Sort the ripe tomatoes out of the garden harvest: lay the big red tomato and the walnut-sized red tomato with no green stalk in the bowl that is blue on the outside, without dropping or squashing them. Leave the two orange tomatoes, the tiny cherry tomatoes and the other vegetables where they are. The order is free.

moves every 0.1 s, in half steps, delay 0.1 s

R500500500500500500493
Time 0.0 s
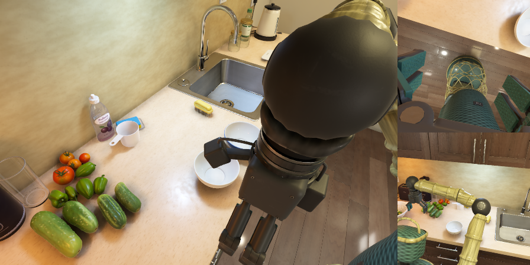C544 R531575289500600501550499586112e603538383

R491504505500502500500
R478508515500506502486
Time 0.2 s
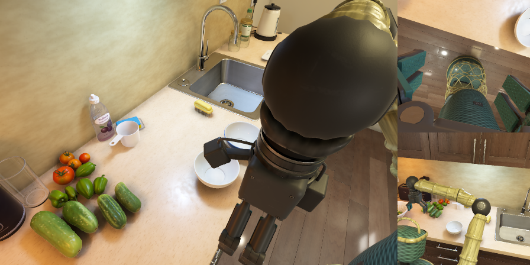C544 R531576289500600501550499586108e603538383

R460516529499512504500
R442522543499516506493
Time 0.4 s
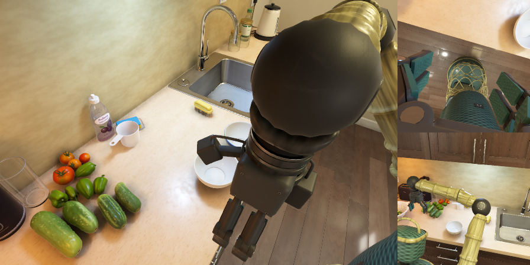C544 R526577292499600501554500584098e602540384

R428528553499520508500
R420532558499522510493
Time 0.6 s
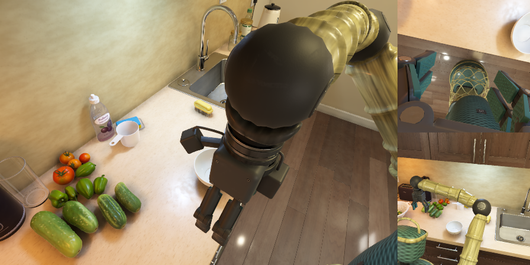C544 R521579296497600500558502581091e602541385

R417532561499524510500
R417532561499524510493
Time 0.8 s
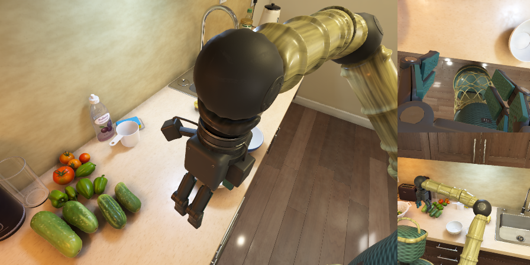C544 R509584304493600500567505574084e600544387

R415532561499524510500
R415532561499524510494
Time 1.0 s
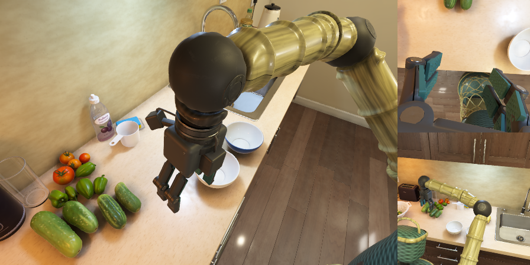C544 R500587311490599500573508568077e597547388

R415532561499524510500
R415534561499524510493
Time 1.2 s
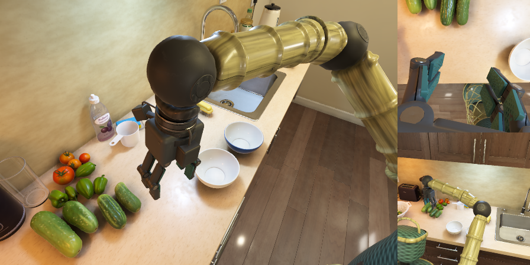C544 R491591317487599500579510561071e595550389

R415534561499524510500e480520497
R417532560498524512493
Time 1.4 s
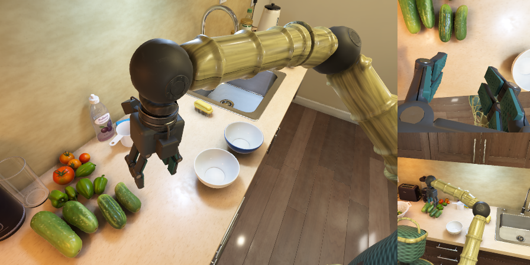C544 R482594324484599501583513553063e592553388

R417532560498524512500
R415532561499524510493
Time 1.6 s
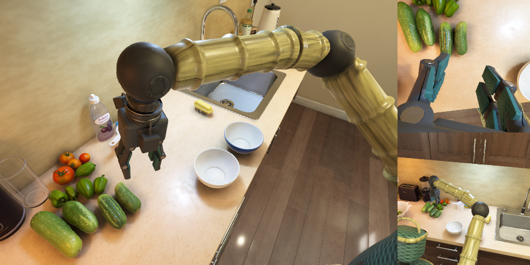C544 R475597329481598501586516548056e591554388

R413534563499524510500
R415532561501524510493
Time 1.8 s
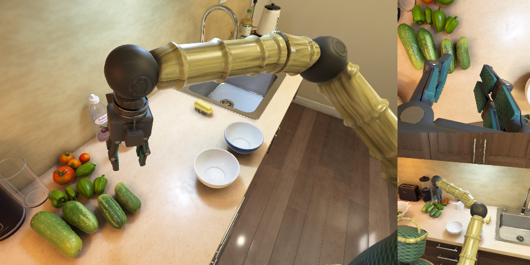C544 R463601338478597502590520538049e586559386

R417532560501524510500
R417534560499524510500
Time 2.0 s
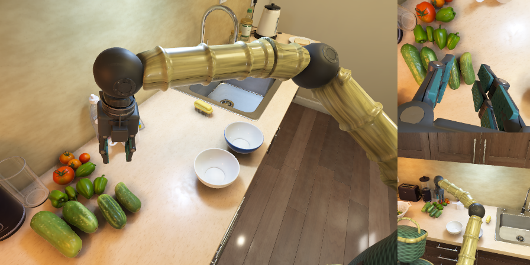C544 R457604343476597504592522531042e583561385

R418540558498524512500
R418544558500524512500
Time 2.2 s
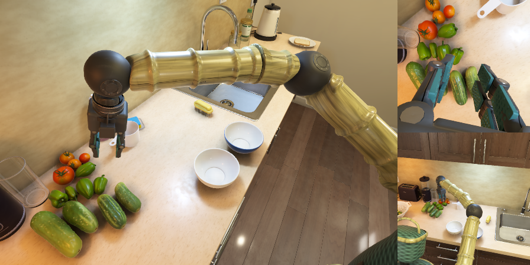C544 R448608349473596505594525523042e579565383

R418546554501524510500
R418550552499524510500
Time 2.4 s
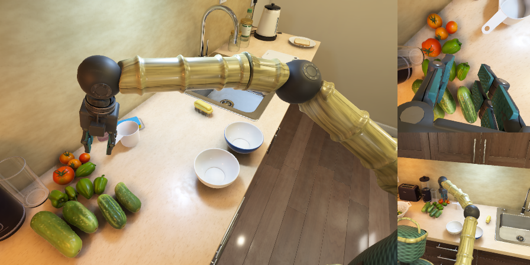C544 R439612355470595508595529514042e574570380

R425552548499524510500
R436548544501522510500
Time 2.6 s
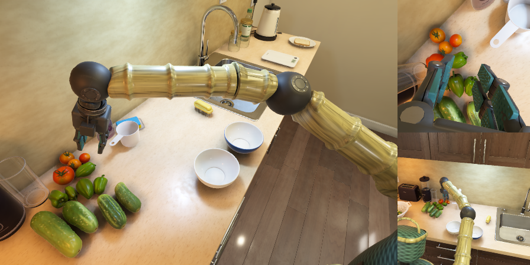C544 R430618361468594509595532506042e569576375

R451538532501516508500
R465528520501510506500
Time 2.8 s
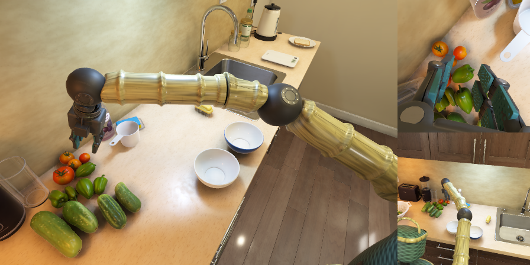C544 R423624366466593512594534497042e562585369

R478514511501506504500
hold
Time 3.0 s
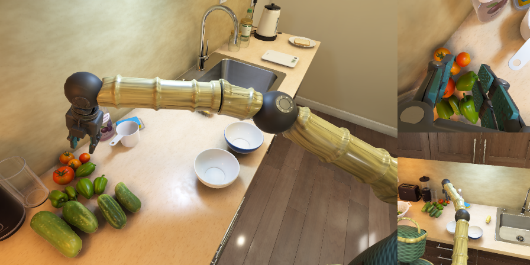C544 R421626367465593512593536496042e561586367

hold
hold
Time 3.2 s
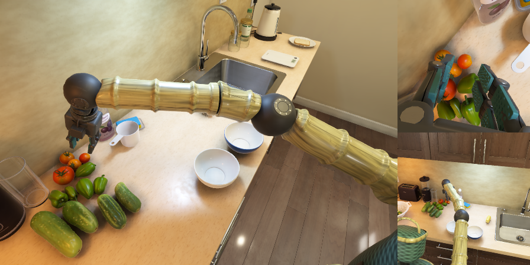C544 R420626368465593513593536495042e560587366

R500500498
hold
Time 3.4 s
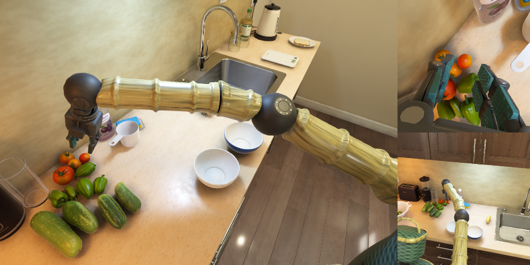C544 R420626367465593513593536495042e560587366

hold
hold
R500500498
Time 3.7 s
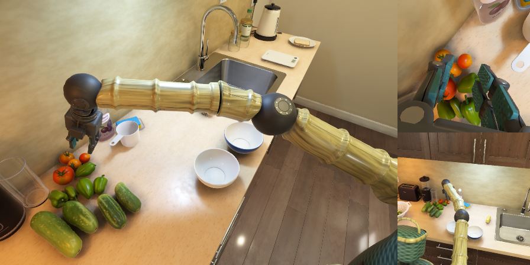C544 R420626367465593513593536495042e560587366

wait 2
R500500502
R495514509
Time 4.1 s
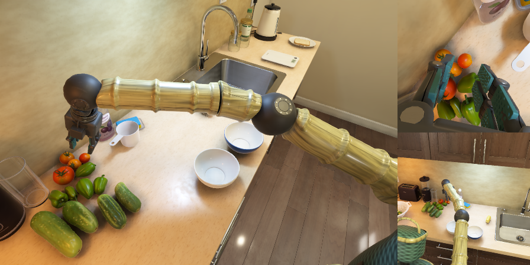C544 R420626367465593513593536495042e560587366

R492528517
R487542522500498500500
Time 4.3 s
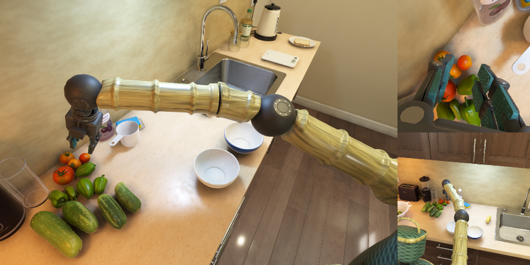C544 R419628369465593513593536495042e560588366

R487548524
R485544518
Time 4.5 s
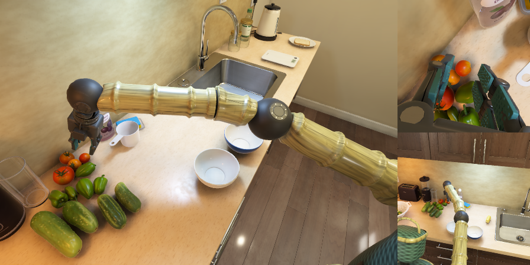C544 R418634372465593512593536496042e558593365

R487536508
R488532502
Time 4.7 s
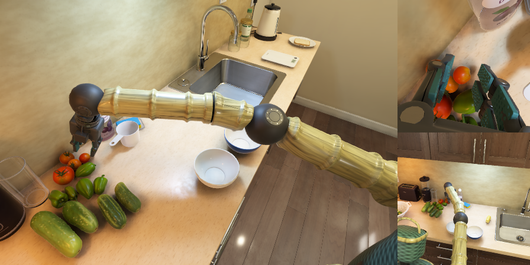C544 R416637373465593512593536496042e557595365

R490530503
R490530501
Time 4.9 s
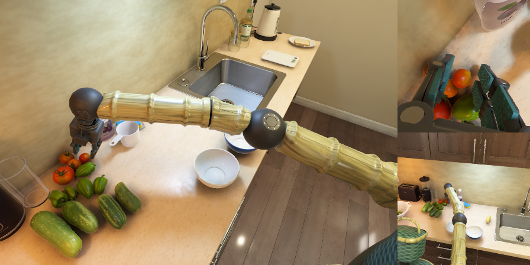C544 R415641373465593512593536496042e556598363

R490524501
R494516499
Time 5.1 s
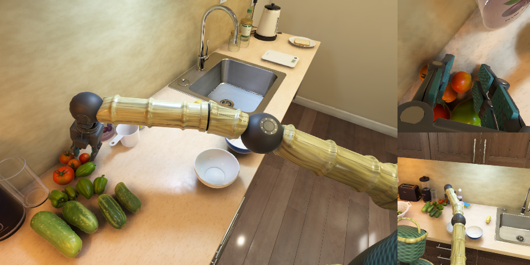C544 R414644373465593512593536496042e555601361

hold
R500500500
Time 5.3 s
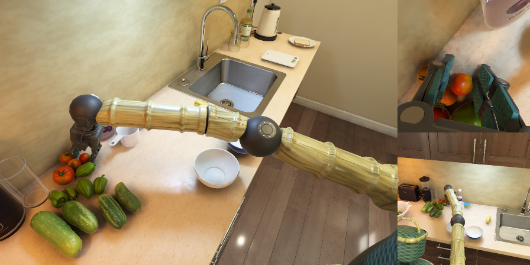C544 R413646373465593512593536496042e554602360

hold
R500500498500500500491
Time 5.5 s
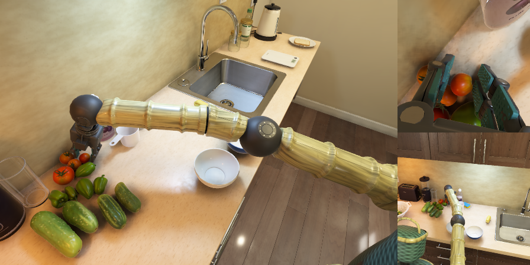C544 R413645373464593513593536496042e554602360

hold
R500498500
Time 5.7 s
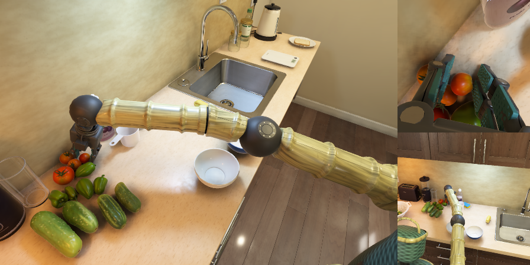C544 R413646373464593513593536496033e554602360

hold
hold
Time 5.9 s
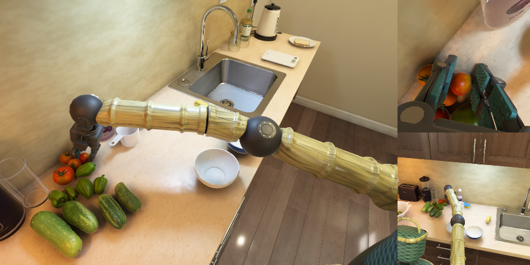C544 R413645373464593513593536496033e554602360

hold
hold
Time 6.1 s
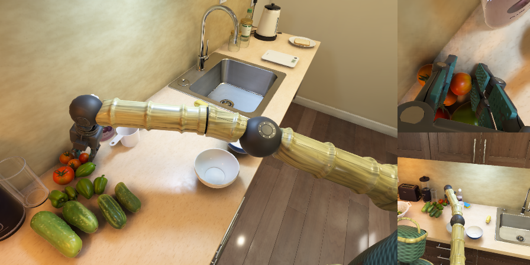C544 R413645373464593513593536496033e554603360

hold
hold
R502498502
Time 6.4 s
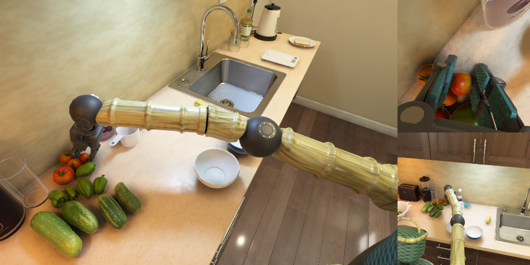C544 R413645373464593513593536496033e554603360

hold
R500498500
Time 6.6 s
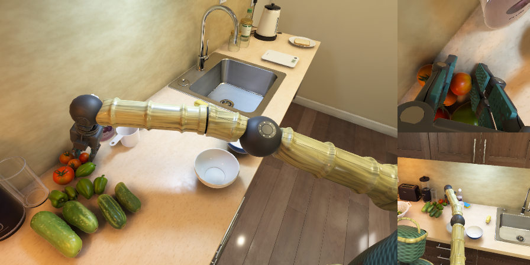C544 R413645374464593513593536496033e554602360

hold
hold
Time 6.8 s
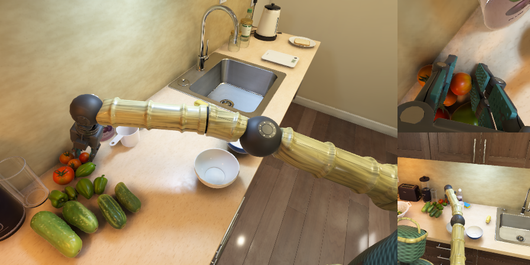C544 R413645373464593513593536496033e554603360

hold
R500482500
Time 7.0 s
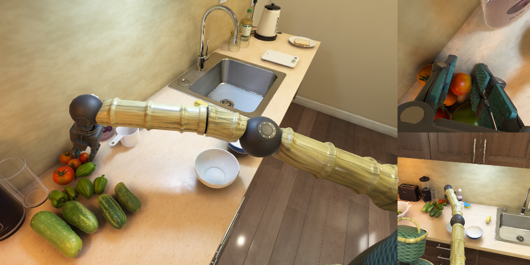C544 R413645373464593513593536496033e554603360

R502464500
R506446497
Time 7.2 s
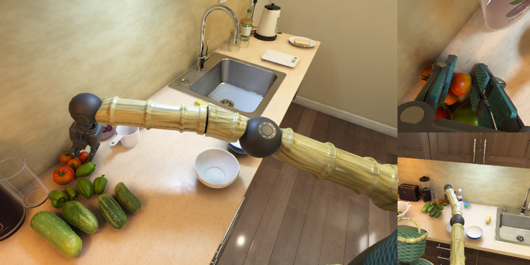C544 R413642373464593513593536496033e553601358

R513438496500502498500
R527426492499504496500
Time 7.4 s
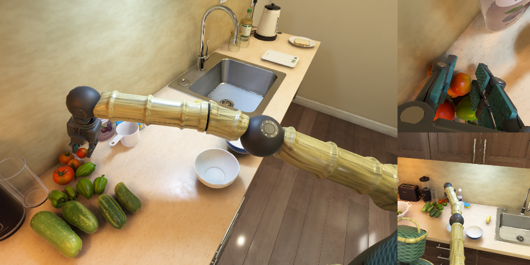C544 R414637373465593513593536496033e554600358

R542420486497504496500
R564424492495506493500
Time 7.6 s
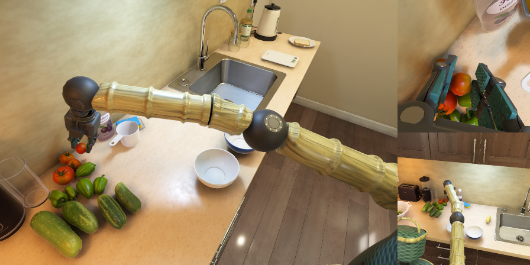C544 R417629372466593513594535494033e555595358

R581440499495506493500e565414587
R592462504495506491500e578422597
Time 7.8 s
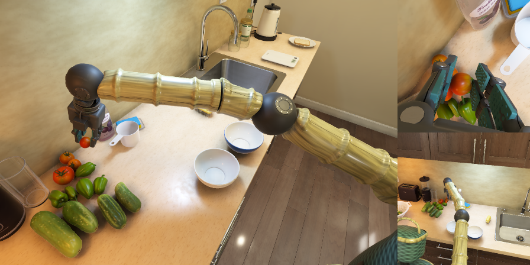C544 R425621371469594512594533491033e560587366

R603476512493506491500e580438598
R607490518493506491500
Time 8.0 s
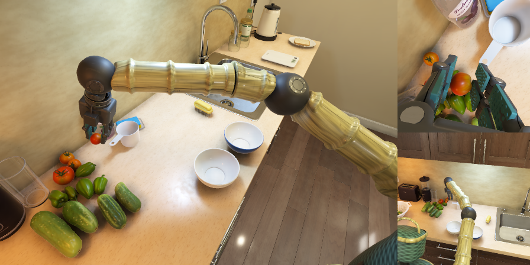C544 R438617372472595511595529488033e573574382

R608498521495506491500
R607500518495506491500
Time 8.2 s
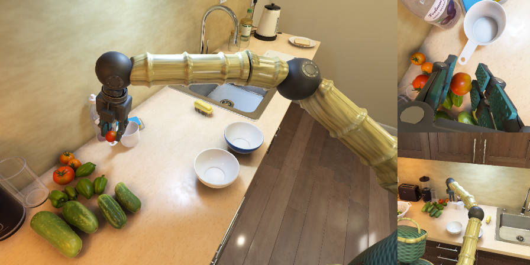C544 R446617374474596511595528486033e578572387

R607500518495508491500
R606500520493506491500
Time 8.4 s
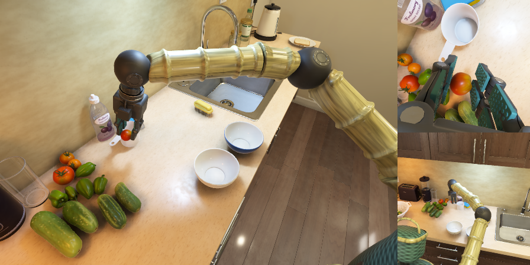C544 R461617377477597510595525482033e591566400

R606500520493506491500
R606500520495506491500
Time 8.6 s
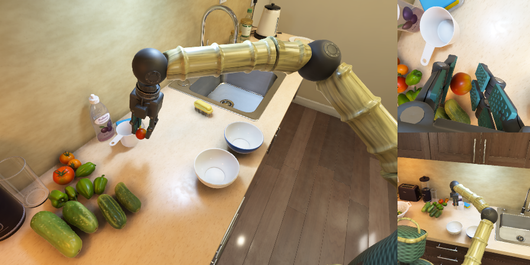C544 R472617379480597509595522480033e600564407

R608502521495506489500
R608500521495506489500
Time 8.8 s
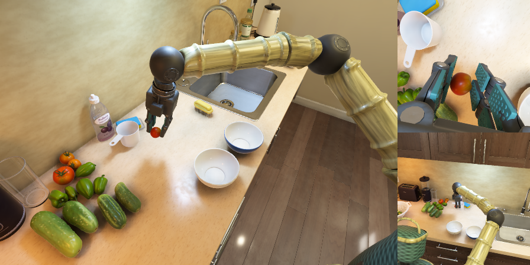C544 R484617382482598508596519478033e609562413

R606502520495506491500
R606502520495506491500
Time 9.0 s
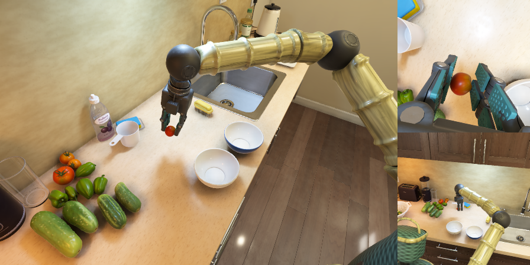C544 R492617383485599507596517476033e614562415

R606502520495508491500
R606500520495508491500
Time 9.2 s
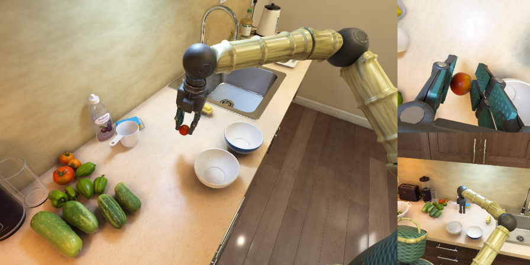C544 R506617386488599506595514472033e628561423

R607500518495506491500
R607502518495506491500
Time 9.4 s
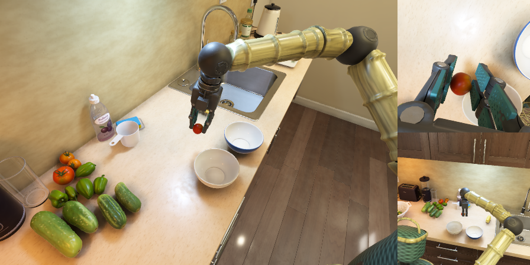C544 R515617388490599505595512470033e632561425

R606506520495506489500
R606510520495506489500
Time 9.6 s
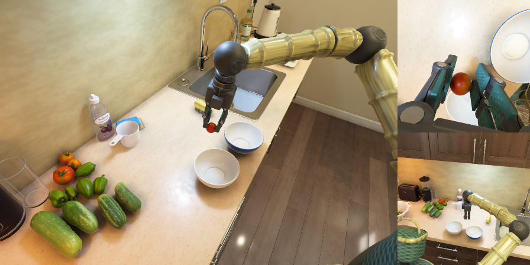C544 R526617390492600504594509468033e642561429

R603516518495508491500
R593522515495506491500
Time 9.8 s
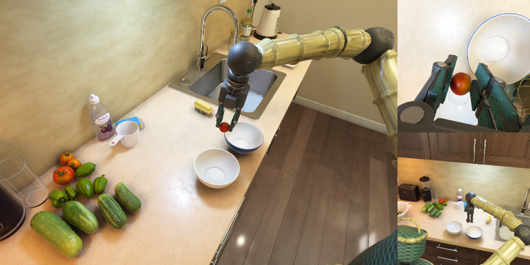C544 R538618392495600502594505466033e651563432

R579526513497504494500
R555526509497504494500
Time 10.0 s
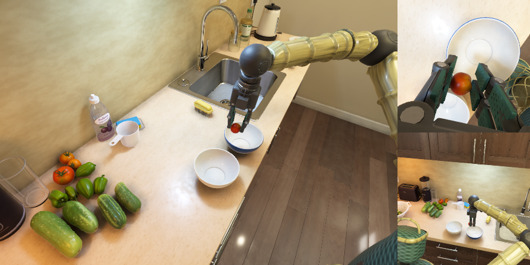C544 R549621394498600501593502463033e664567436

R536522505
R518512500
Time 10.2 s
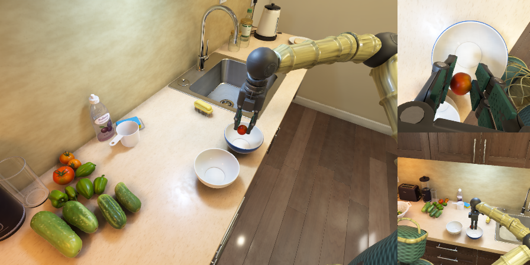C544 R553624395499600500593501462033e667568437

R506504499
hold
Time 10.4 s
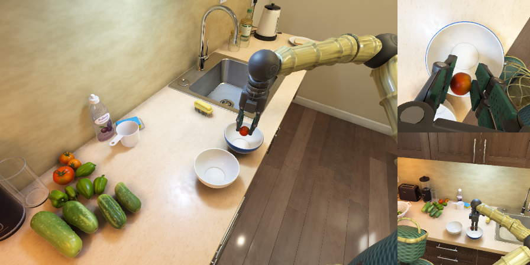C544 R554624395500600500593500462033e668569438

hold
hold
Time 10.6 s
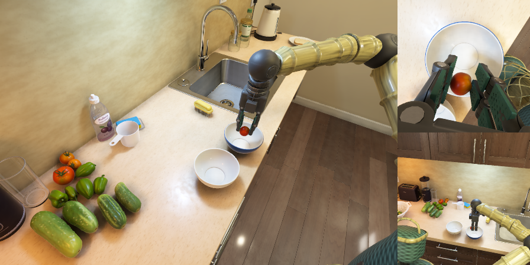C544 R554625395500600500593500462033e668569438

R498518498
R499538496
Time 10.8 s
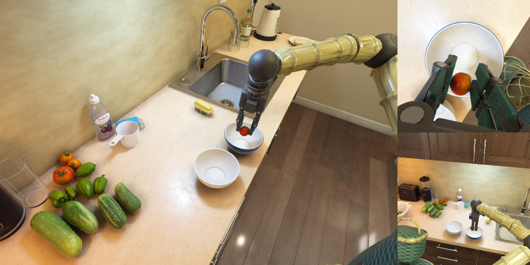C544 R554625395500600500593500462033e667569438

R496556497
R496562497
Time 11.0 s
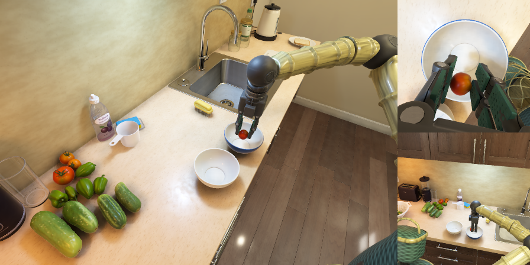C544 R554630395500600500593500462033e667570438

R499556496
R499544496
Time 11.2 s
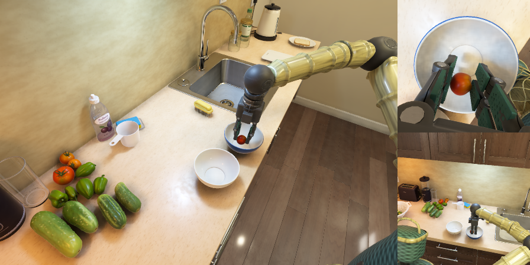C544 R553639395500600500593500462033e665573439

R500532498
R500524500
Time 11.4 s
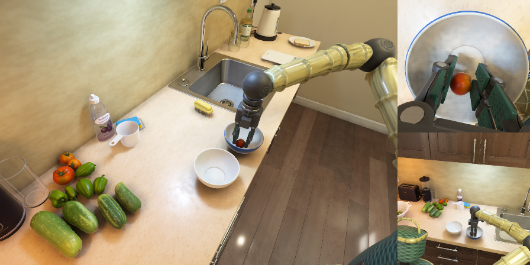C544 R553641395500600500593500462033e665574440

R500514500
R500504498500500500506
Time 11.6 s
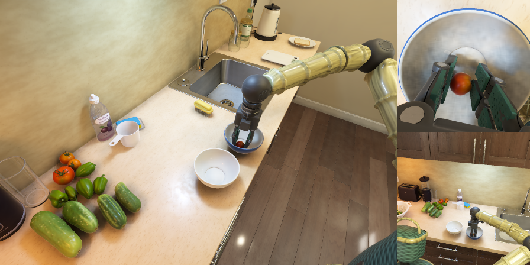C544 R553644395500600500593500462033e665574440

R500500498
hold
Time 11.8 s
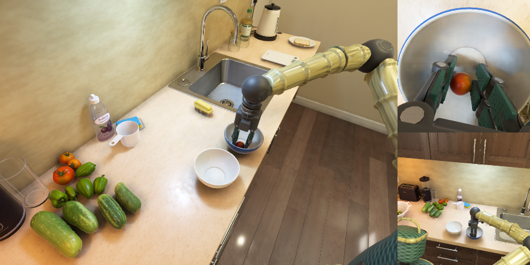C544 R553644395500600500593500462039e665575440

hold
hold
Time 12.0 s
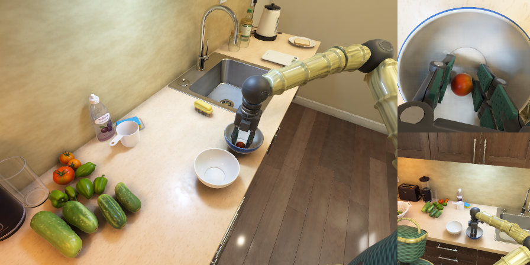C544 R553644395500600500593500462039e665575440

hold
R500482500
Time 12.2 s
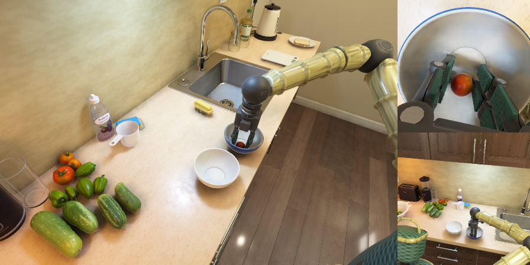C544 R553644395500600500593500462039e665575440

R500460500
R498436498
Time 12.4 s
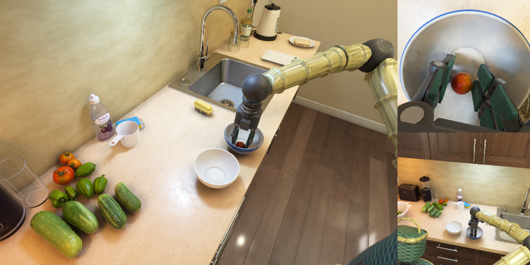C544 R553640395500600500593500462039e665573440

R493420495
R477410491
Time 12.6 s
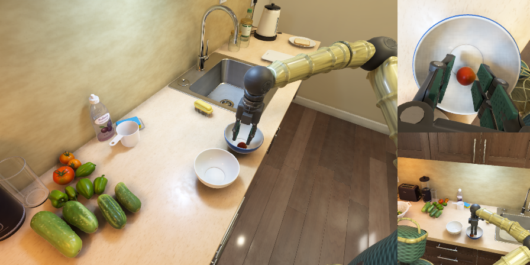C544 R553634395500600500593500462039e666572439

R458412482498502502500e466466479
R431436473491504507500
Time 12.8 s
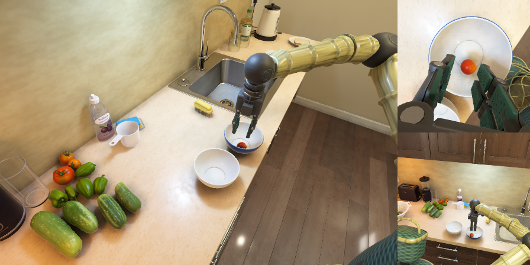C544 R550624393499600499593500462039e664568437

R412464466487506510500
R402486463487506510500
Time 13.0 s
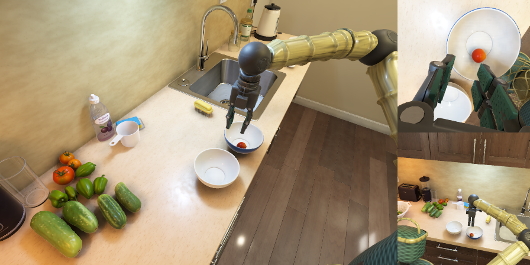C544 R539617389496600494591502460039e655564434

R398496460487506510500
R397502458487506510500
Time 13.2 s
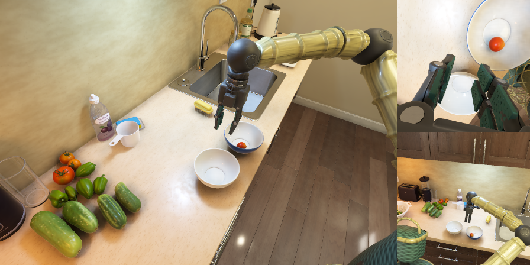C544 R529617385492599489591502458039e647564432

R396504460486506512509
R396504460488504513500
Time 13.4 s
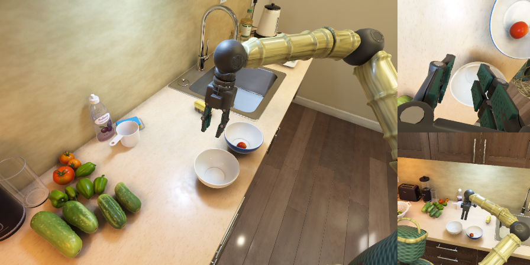C544 R518617381488598485590504456039e638564429

R396504460488504513518
R396504460486506512500
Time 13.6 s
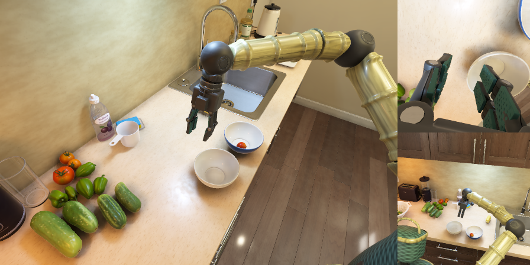C544 R506617376484597481589505454058e630565426

R398504460486506512509
R398504460486506512500
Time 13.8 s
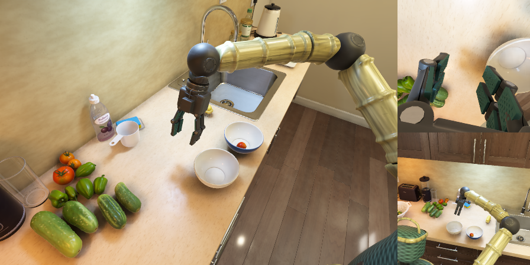C544 R496617372481595476588506452066e622567423

R396502460488506513500
R396504460488506513500
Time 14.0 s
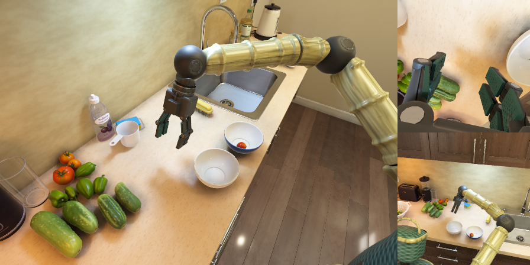C544 R484617368476593472586507450067e613569420

R396506460486506512500
R396504460486506512500
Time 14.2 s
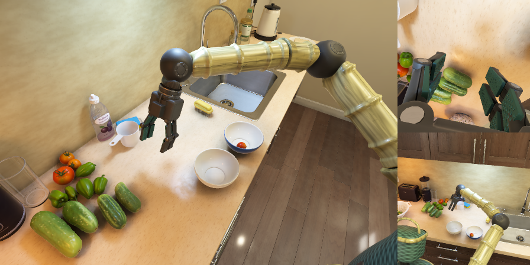C544 R476617364473591469585508449067e609570418

R398504462488506513500
R398504460488506513500
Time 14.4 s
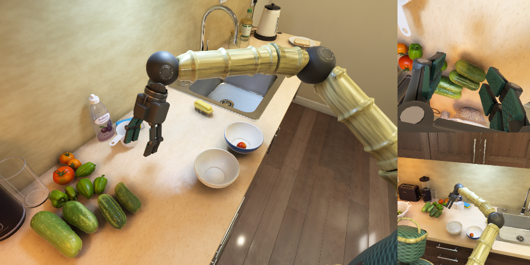C544 R465617360469589465584508447067e601574414

R396502460486506512500
R396504460487506510500
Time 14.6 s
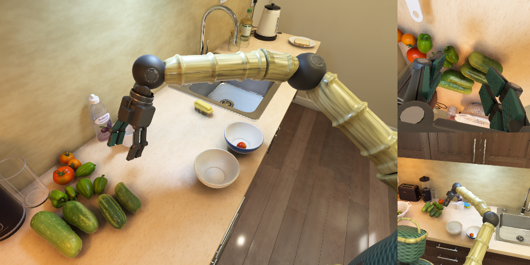C544 R454617356465586462583509445067e593577409

R396506462488508513500
R396508464488508513500
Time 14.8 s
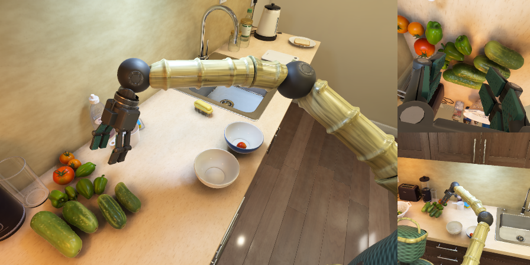C544 R443617351462582458582508443067e585581402

R395510468486506512500
R394520478486506514500
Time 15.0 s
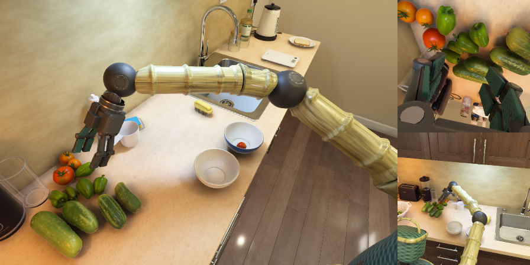C544 R432618347458579455580509441067e577586395

R397528488486508514500
R409536504486508512500
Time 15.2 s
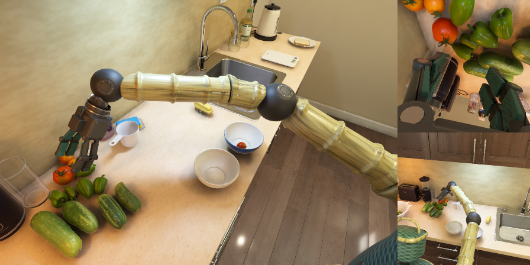C544 R421620345454574452578509439067e569592387

R424540512490506511500
R448534515493506507500
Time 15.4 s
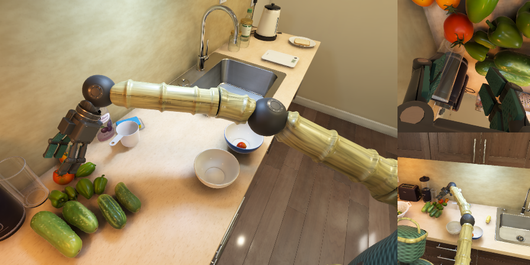C544 R412624346450570449577508437067e562599377

R468524514495504505500
R485512510
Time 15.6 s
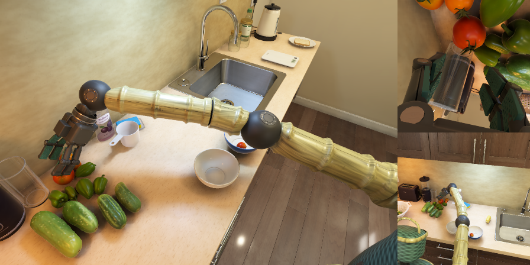C544 R407627348448567448576508435067e555605366

R494506503
hold
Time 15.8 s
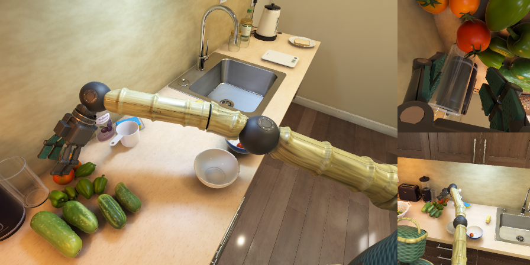C544 R406628348447567448576509435067e555606365

hold
R498514502
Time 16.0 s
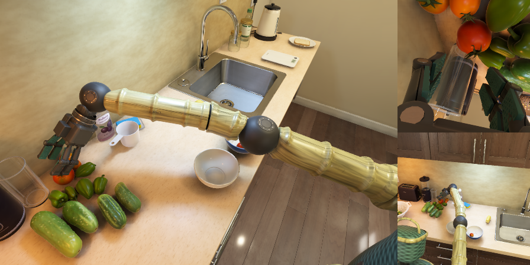C544 R406628348447567448575509435067e555606365

R498528502502502500500
R496536503
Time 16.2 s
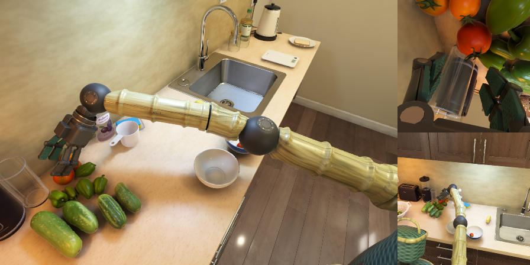C544 R405631348447567448575509435067e555607366

R497534504
R498532500
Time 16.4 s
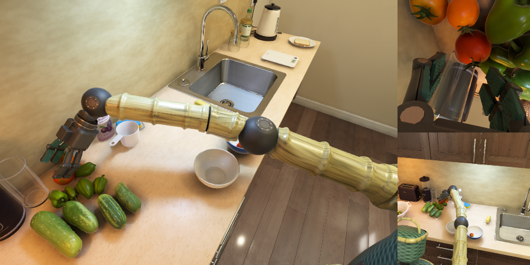C544 R405634349447567449575509434067e555608367

R498532502
R500530502
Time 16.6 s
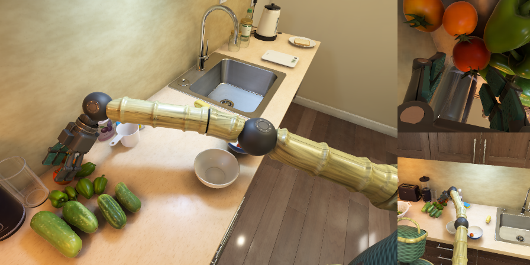C544 R405637349446567449575510434067e555610367

R498528500
R500516500
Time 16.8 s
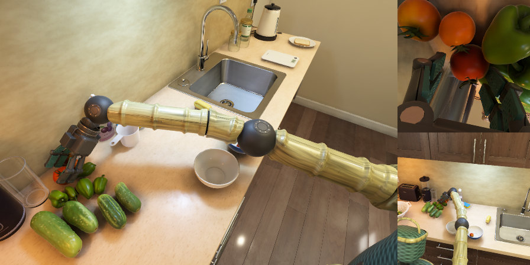C544 R405641349447567449575509434067e555612368

hold
R500498500
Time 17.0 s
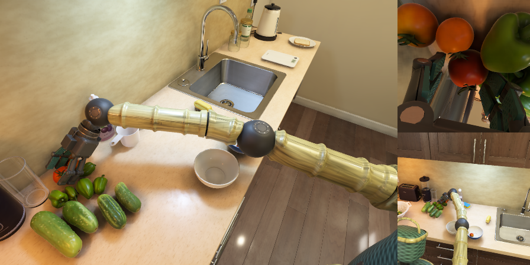C544 R404642349447567449575509434067e555613368

hold
R500500498500500500488
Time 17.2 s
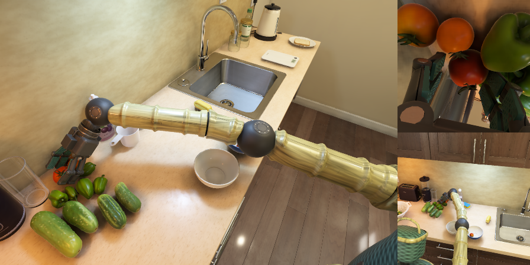C544 R404642349447567449575509434067e555613368

hold
hold
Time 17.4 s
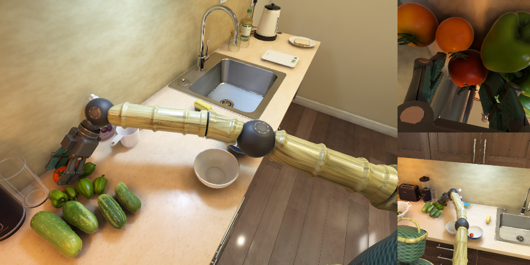C544 R405642349446567449575509434056e555613368

hold
hold
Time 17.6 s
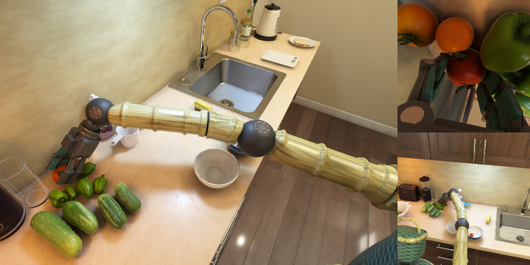C544 R405642349447567449575509434056e555613368

hold
R500482500
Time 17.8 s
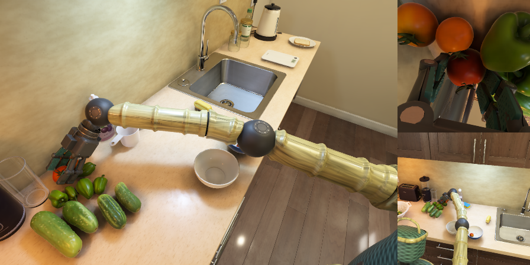C544 R405642349447567449575509434056e555613368

R500462500
R506444497
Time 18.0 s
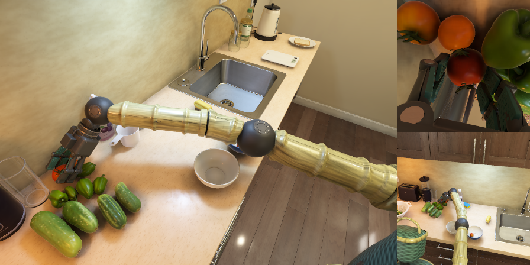C544 R404638349447567449575509434056e555611367

R515434494502498498500
R529424492507496495500
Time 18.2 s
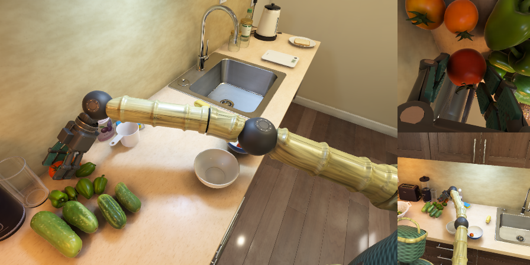C544 R406632349447568449575509435056e556608368

R544418488511496491500e532428535
R569426497513496490500e549420569
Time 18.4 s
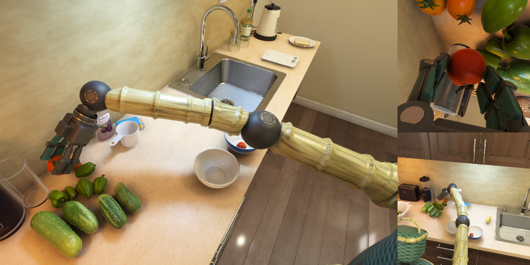C544 R410623347450571451576510436056e559600371

R589440512512494489500e565426589
R599464526512492489500e574438595
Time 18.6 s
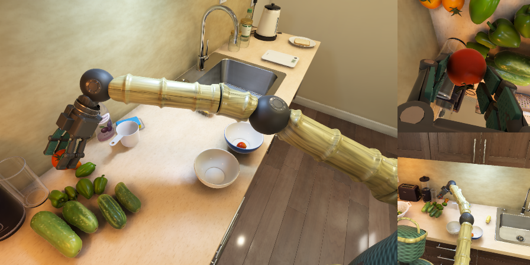C544 R420617348453576454578510438056e566592381

R603482532512492489500e575448591
R604492534512494487500
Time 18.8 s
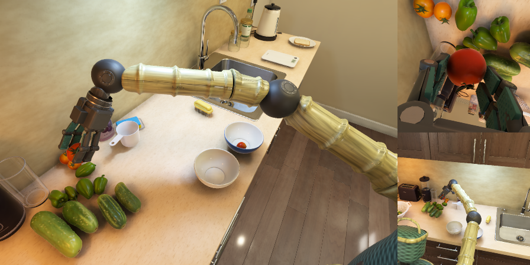C544 R431615352457579457580511440056e574586392

R604498538512494489500
R604500540512494489500
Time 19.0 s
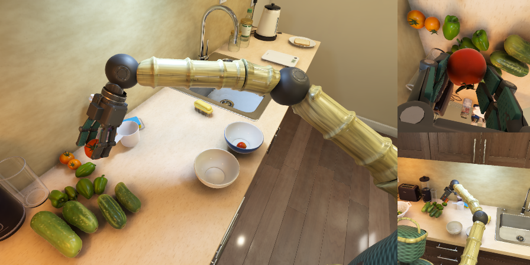C544 R439614354460582459580510442056e578583396

R604500540512494487500
R604500538512494487500
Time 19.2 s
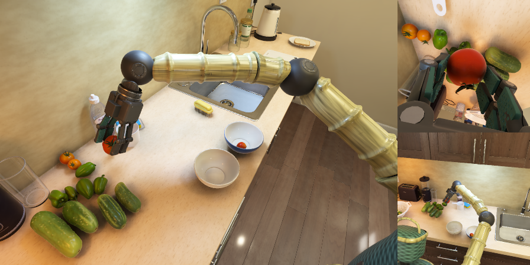C544 R453614360464586463582510444056e591578407

R602500538512494489500
R604500540512494489500
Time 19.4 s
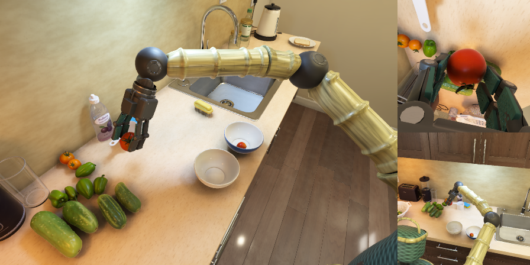C544 R464615364468588466584510446056e599575413

R604500538512494489500e575470540
R604500538512494487500
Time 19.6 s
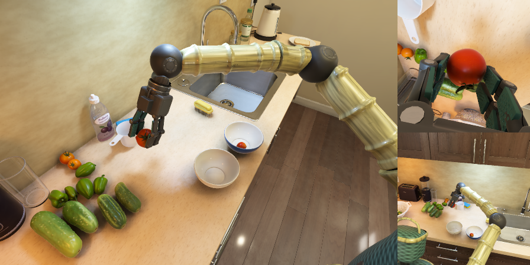C544 R472615368471590469584509447056e604574416

R602500538512494487500
R602502538512494487500
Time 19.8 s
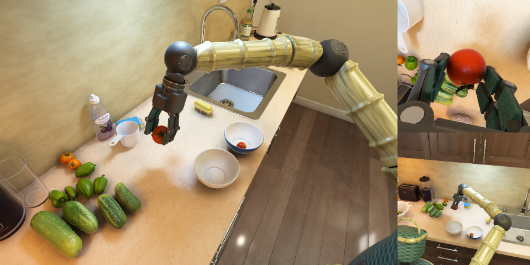C544 R484615372475593472586508449056e612570420

R602500538512494489500
R604498538512494489500
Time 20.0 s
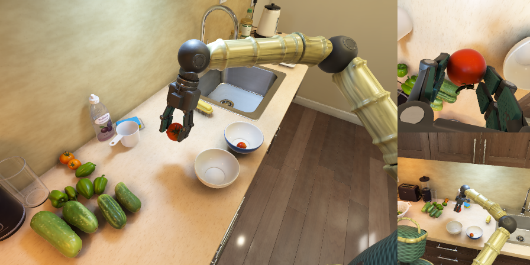C544 R495615376479595476587507451056e621568424

R604498538512494487500
R602500538514494488500
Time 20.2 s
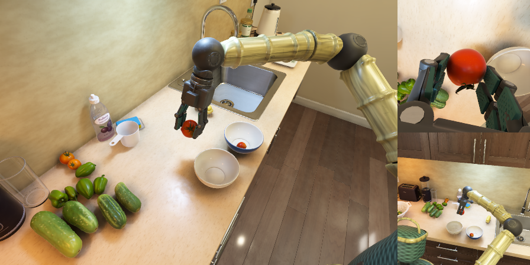C544 R509615381483597481589506454056e634567429

R602502538513494490500
R604500538512494489500
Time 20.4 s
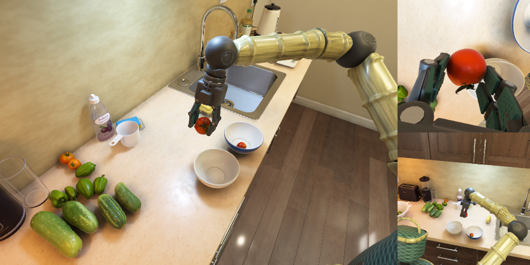C544 R517615384486598485589506455056e638566430

R604502540512494487500
R602510538514494488500
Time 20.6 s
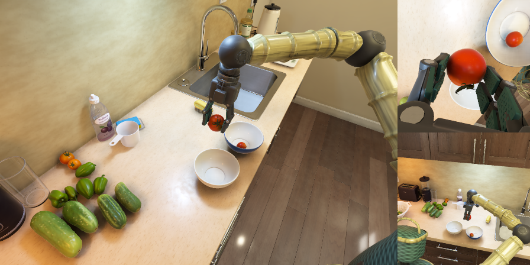C544 R528615389489599488590505457056e647566433

R598516535514494488500
R589520532512496489500
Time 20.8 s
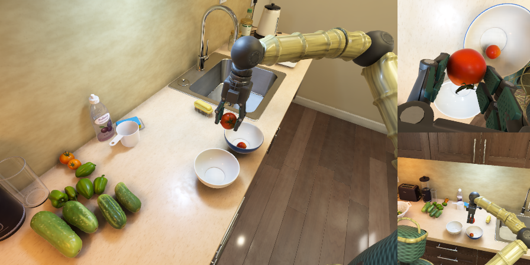C544 R539617393493600493591503460056e655566435

R575526528509496491500
R554526519507496493500
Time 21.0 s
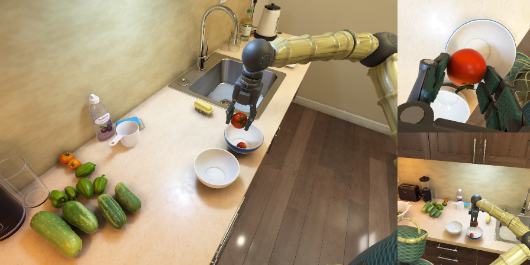C544 R550620397497600498592502461056e666569437

R533518510505498495500
R514510504
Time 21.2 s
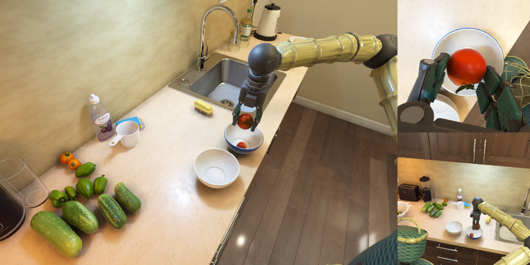C544 R554622398499600500593501462056e669570438

hold
R500500500500500498500
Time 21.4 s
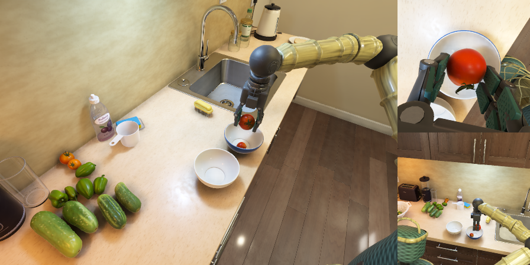C544 R555623398499600500593501462056e669570438

hold
R500502498
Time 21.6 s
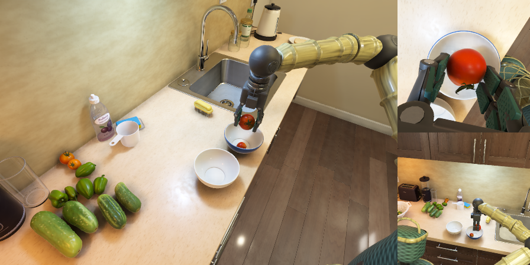C544 R555623399500600500593500462056e669570438

R500516498
R500534500
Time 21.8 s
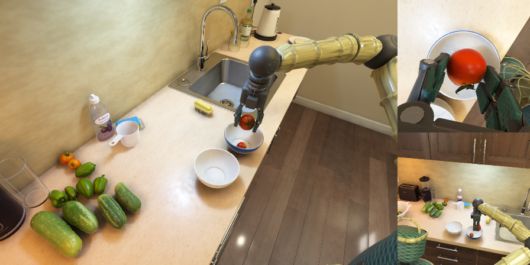C544 R555624399500600500593500462056e669570439

R500550502
R499558504
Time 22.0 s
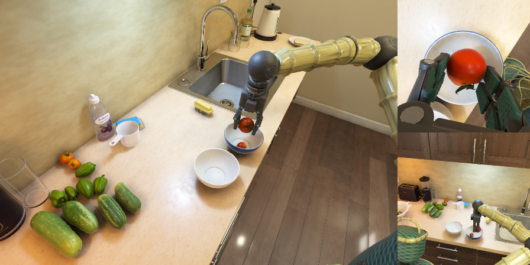C544 R555630399500600500593500462056e669572439

R502552502
R502542500
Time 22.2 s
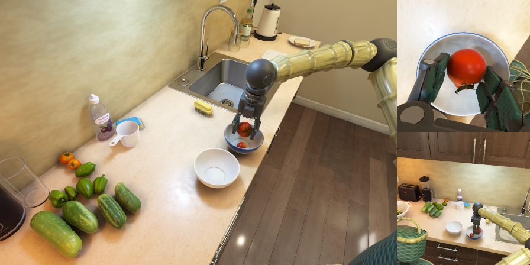C544 R555635399500600500593500462056e669573440

R500530500
R500522500
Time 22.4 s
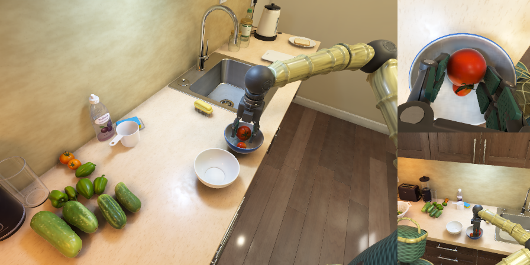C544 R555640399500600500593500462056e668576441

R500514500
R500506500500500500507
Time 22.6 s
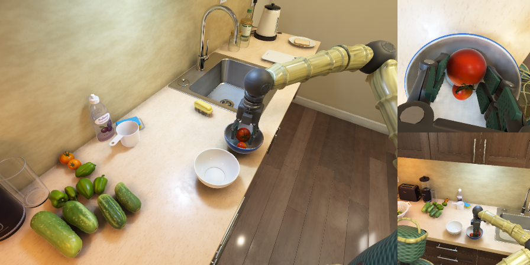C544 R555641399500600500593500462056e668576441

hold
hold
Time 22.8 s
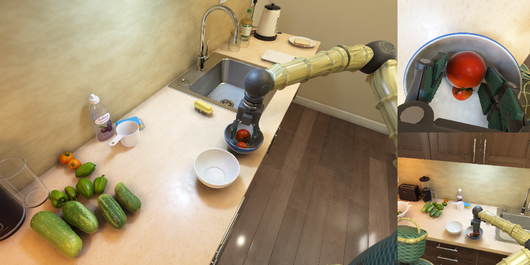C544 R555641399500600500593500462063e668576441

hold
hold
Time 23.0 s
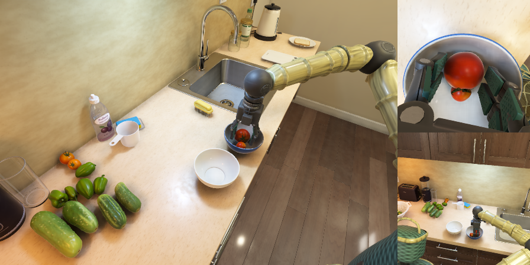C544 R555641399500600500593500462063e668576441

hold
R500482500
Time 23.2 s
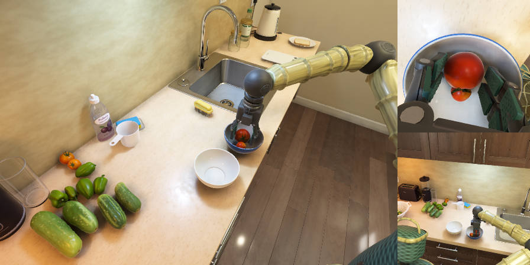C544 R555641399500600500593500462063e668576441

R500460498
R500432498
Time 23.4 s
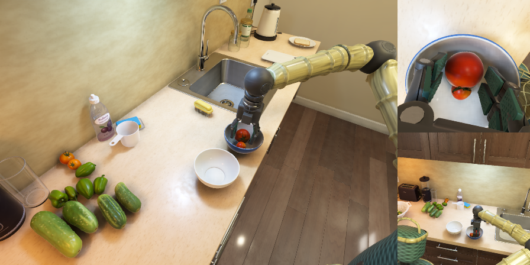C544 R555639400500600500593500462063e669576441

R501414496500500500509
R509400491
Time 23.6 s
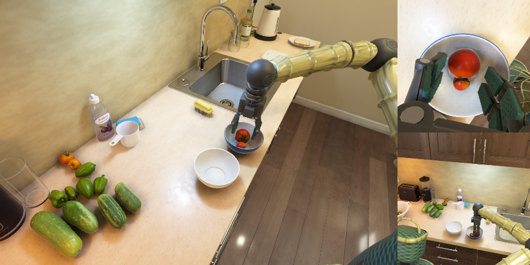C544 R555628399500600500593500462066e670572439

R520398487500500500515e516472488
R529408480
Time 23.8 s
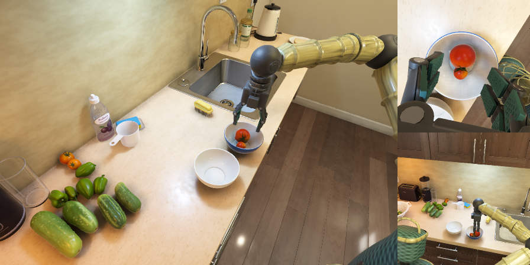C544 R557617398499600500593500462081e672568438

R533424478500500498509
R527446481
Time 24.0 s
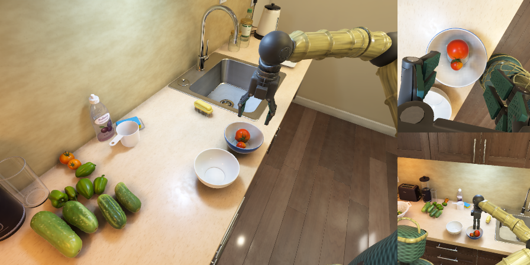C544 R560610396499600500593501462084e673567437

R518466486
R509484493
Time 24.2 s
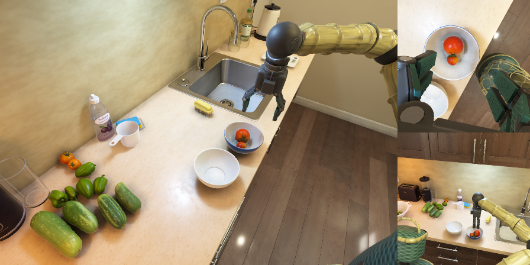C544 R563605394500600500593500462090e675565436

hold
R498500498500500500500
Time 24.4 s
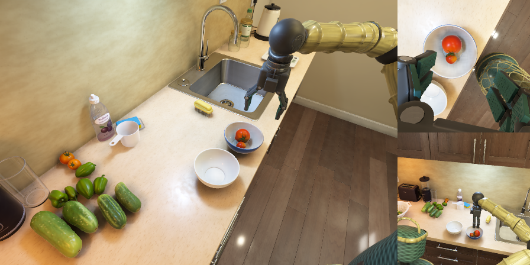C544 R564604394500600500593500462090e676564436

hold
hold
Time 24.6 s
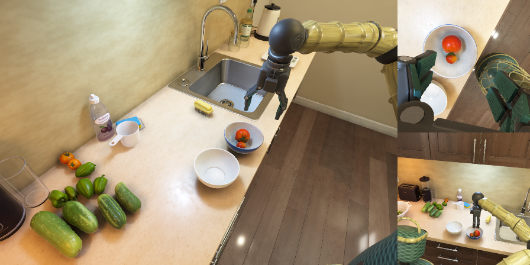C544 R563604394500600500593500462090e675564436

R500500500
hold
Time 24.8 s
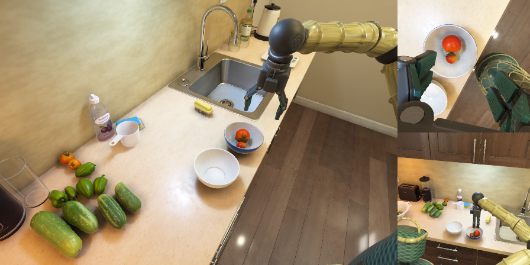C544 R563604394500600500593500462090e675564436

hold
hold
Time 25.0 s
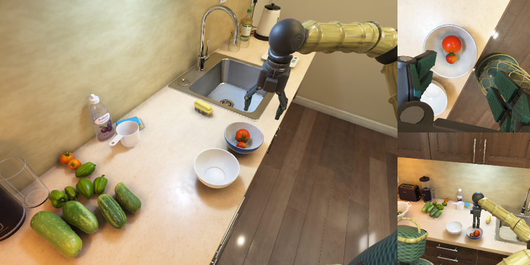C544 R563604394500600500593500462090e676564436

hold
hold
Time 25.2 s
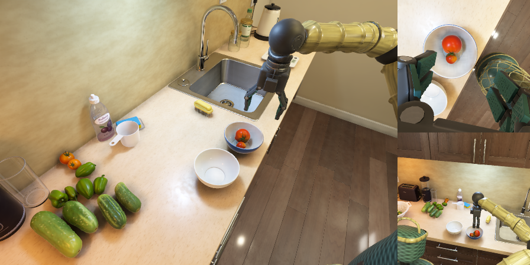C544 R563604394500600500593500462090e676564436

done
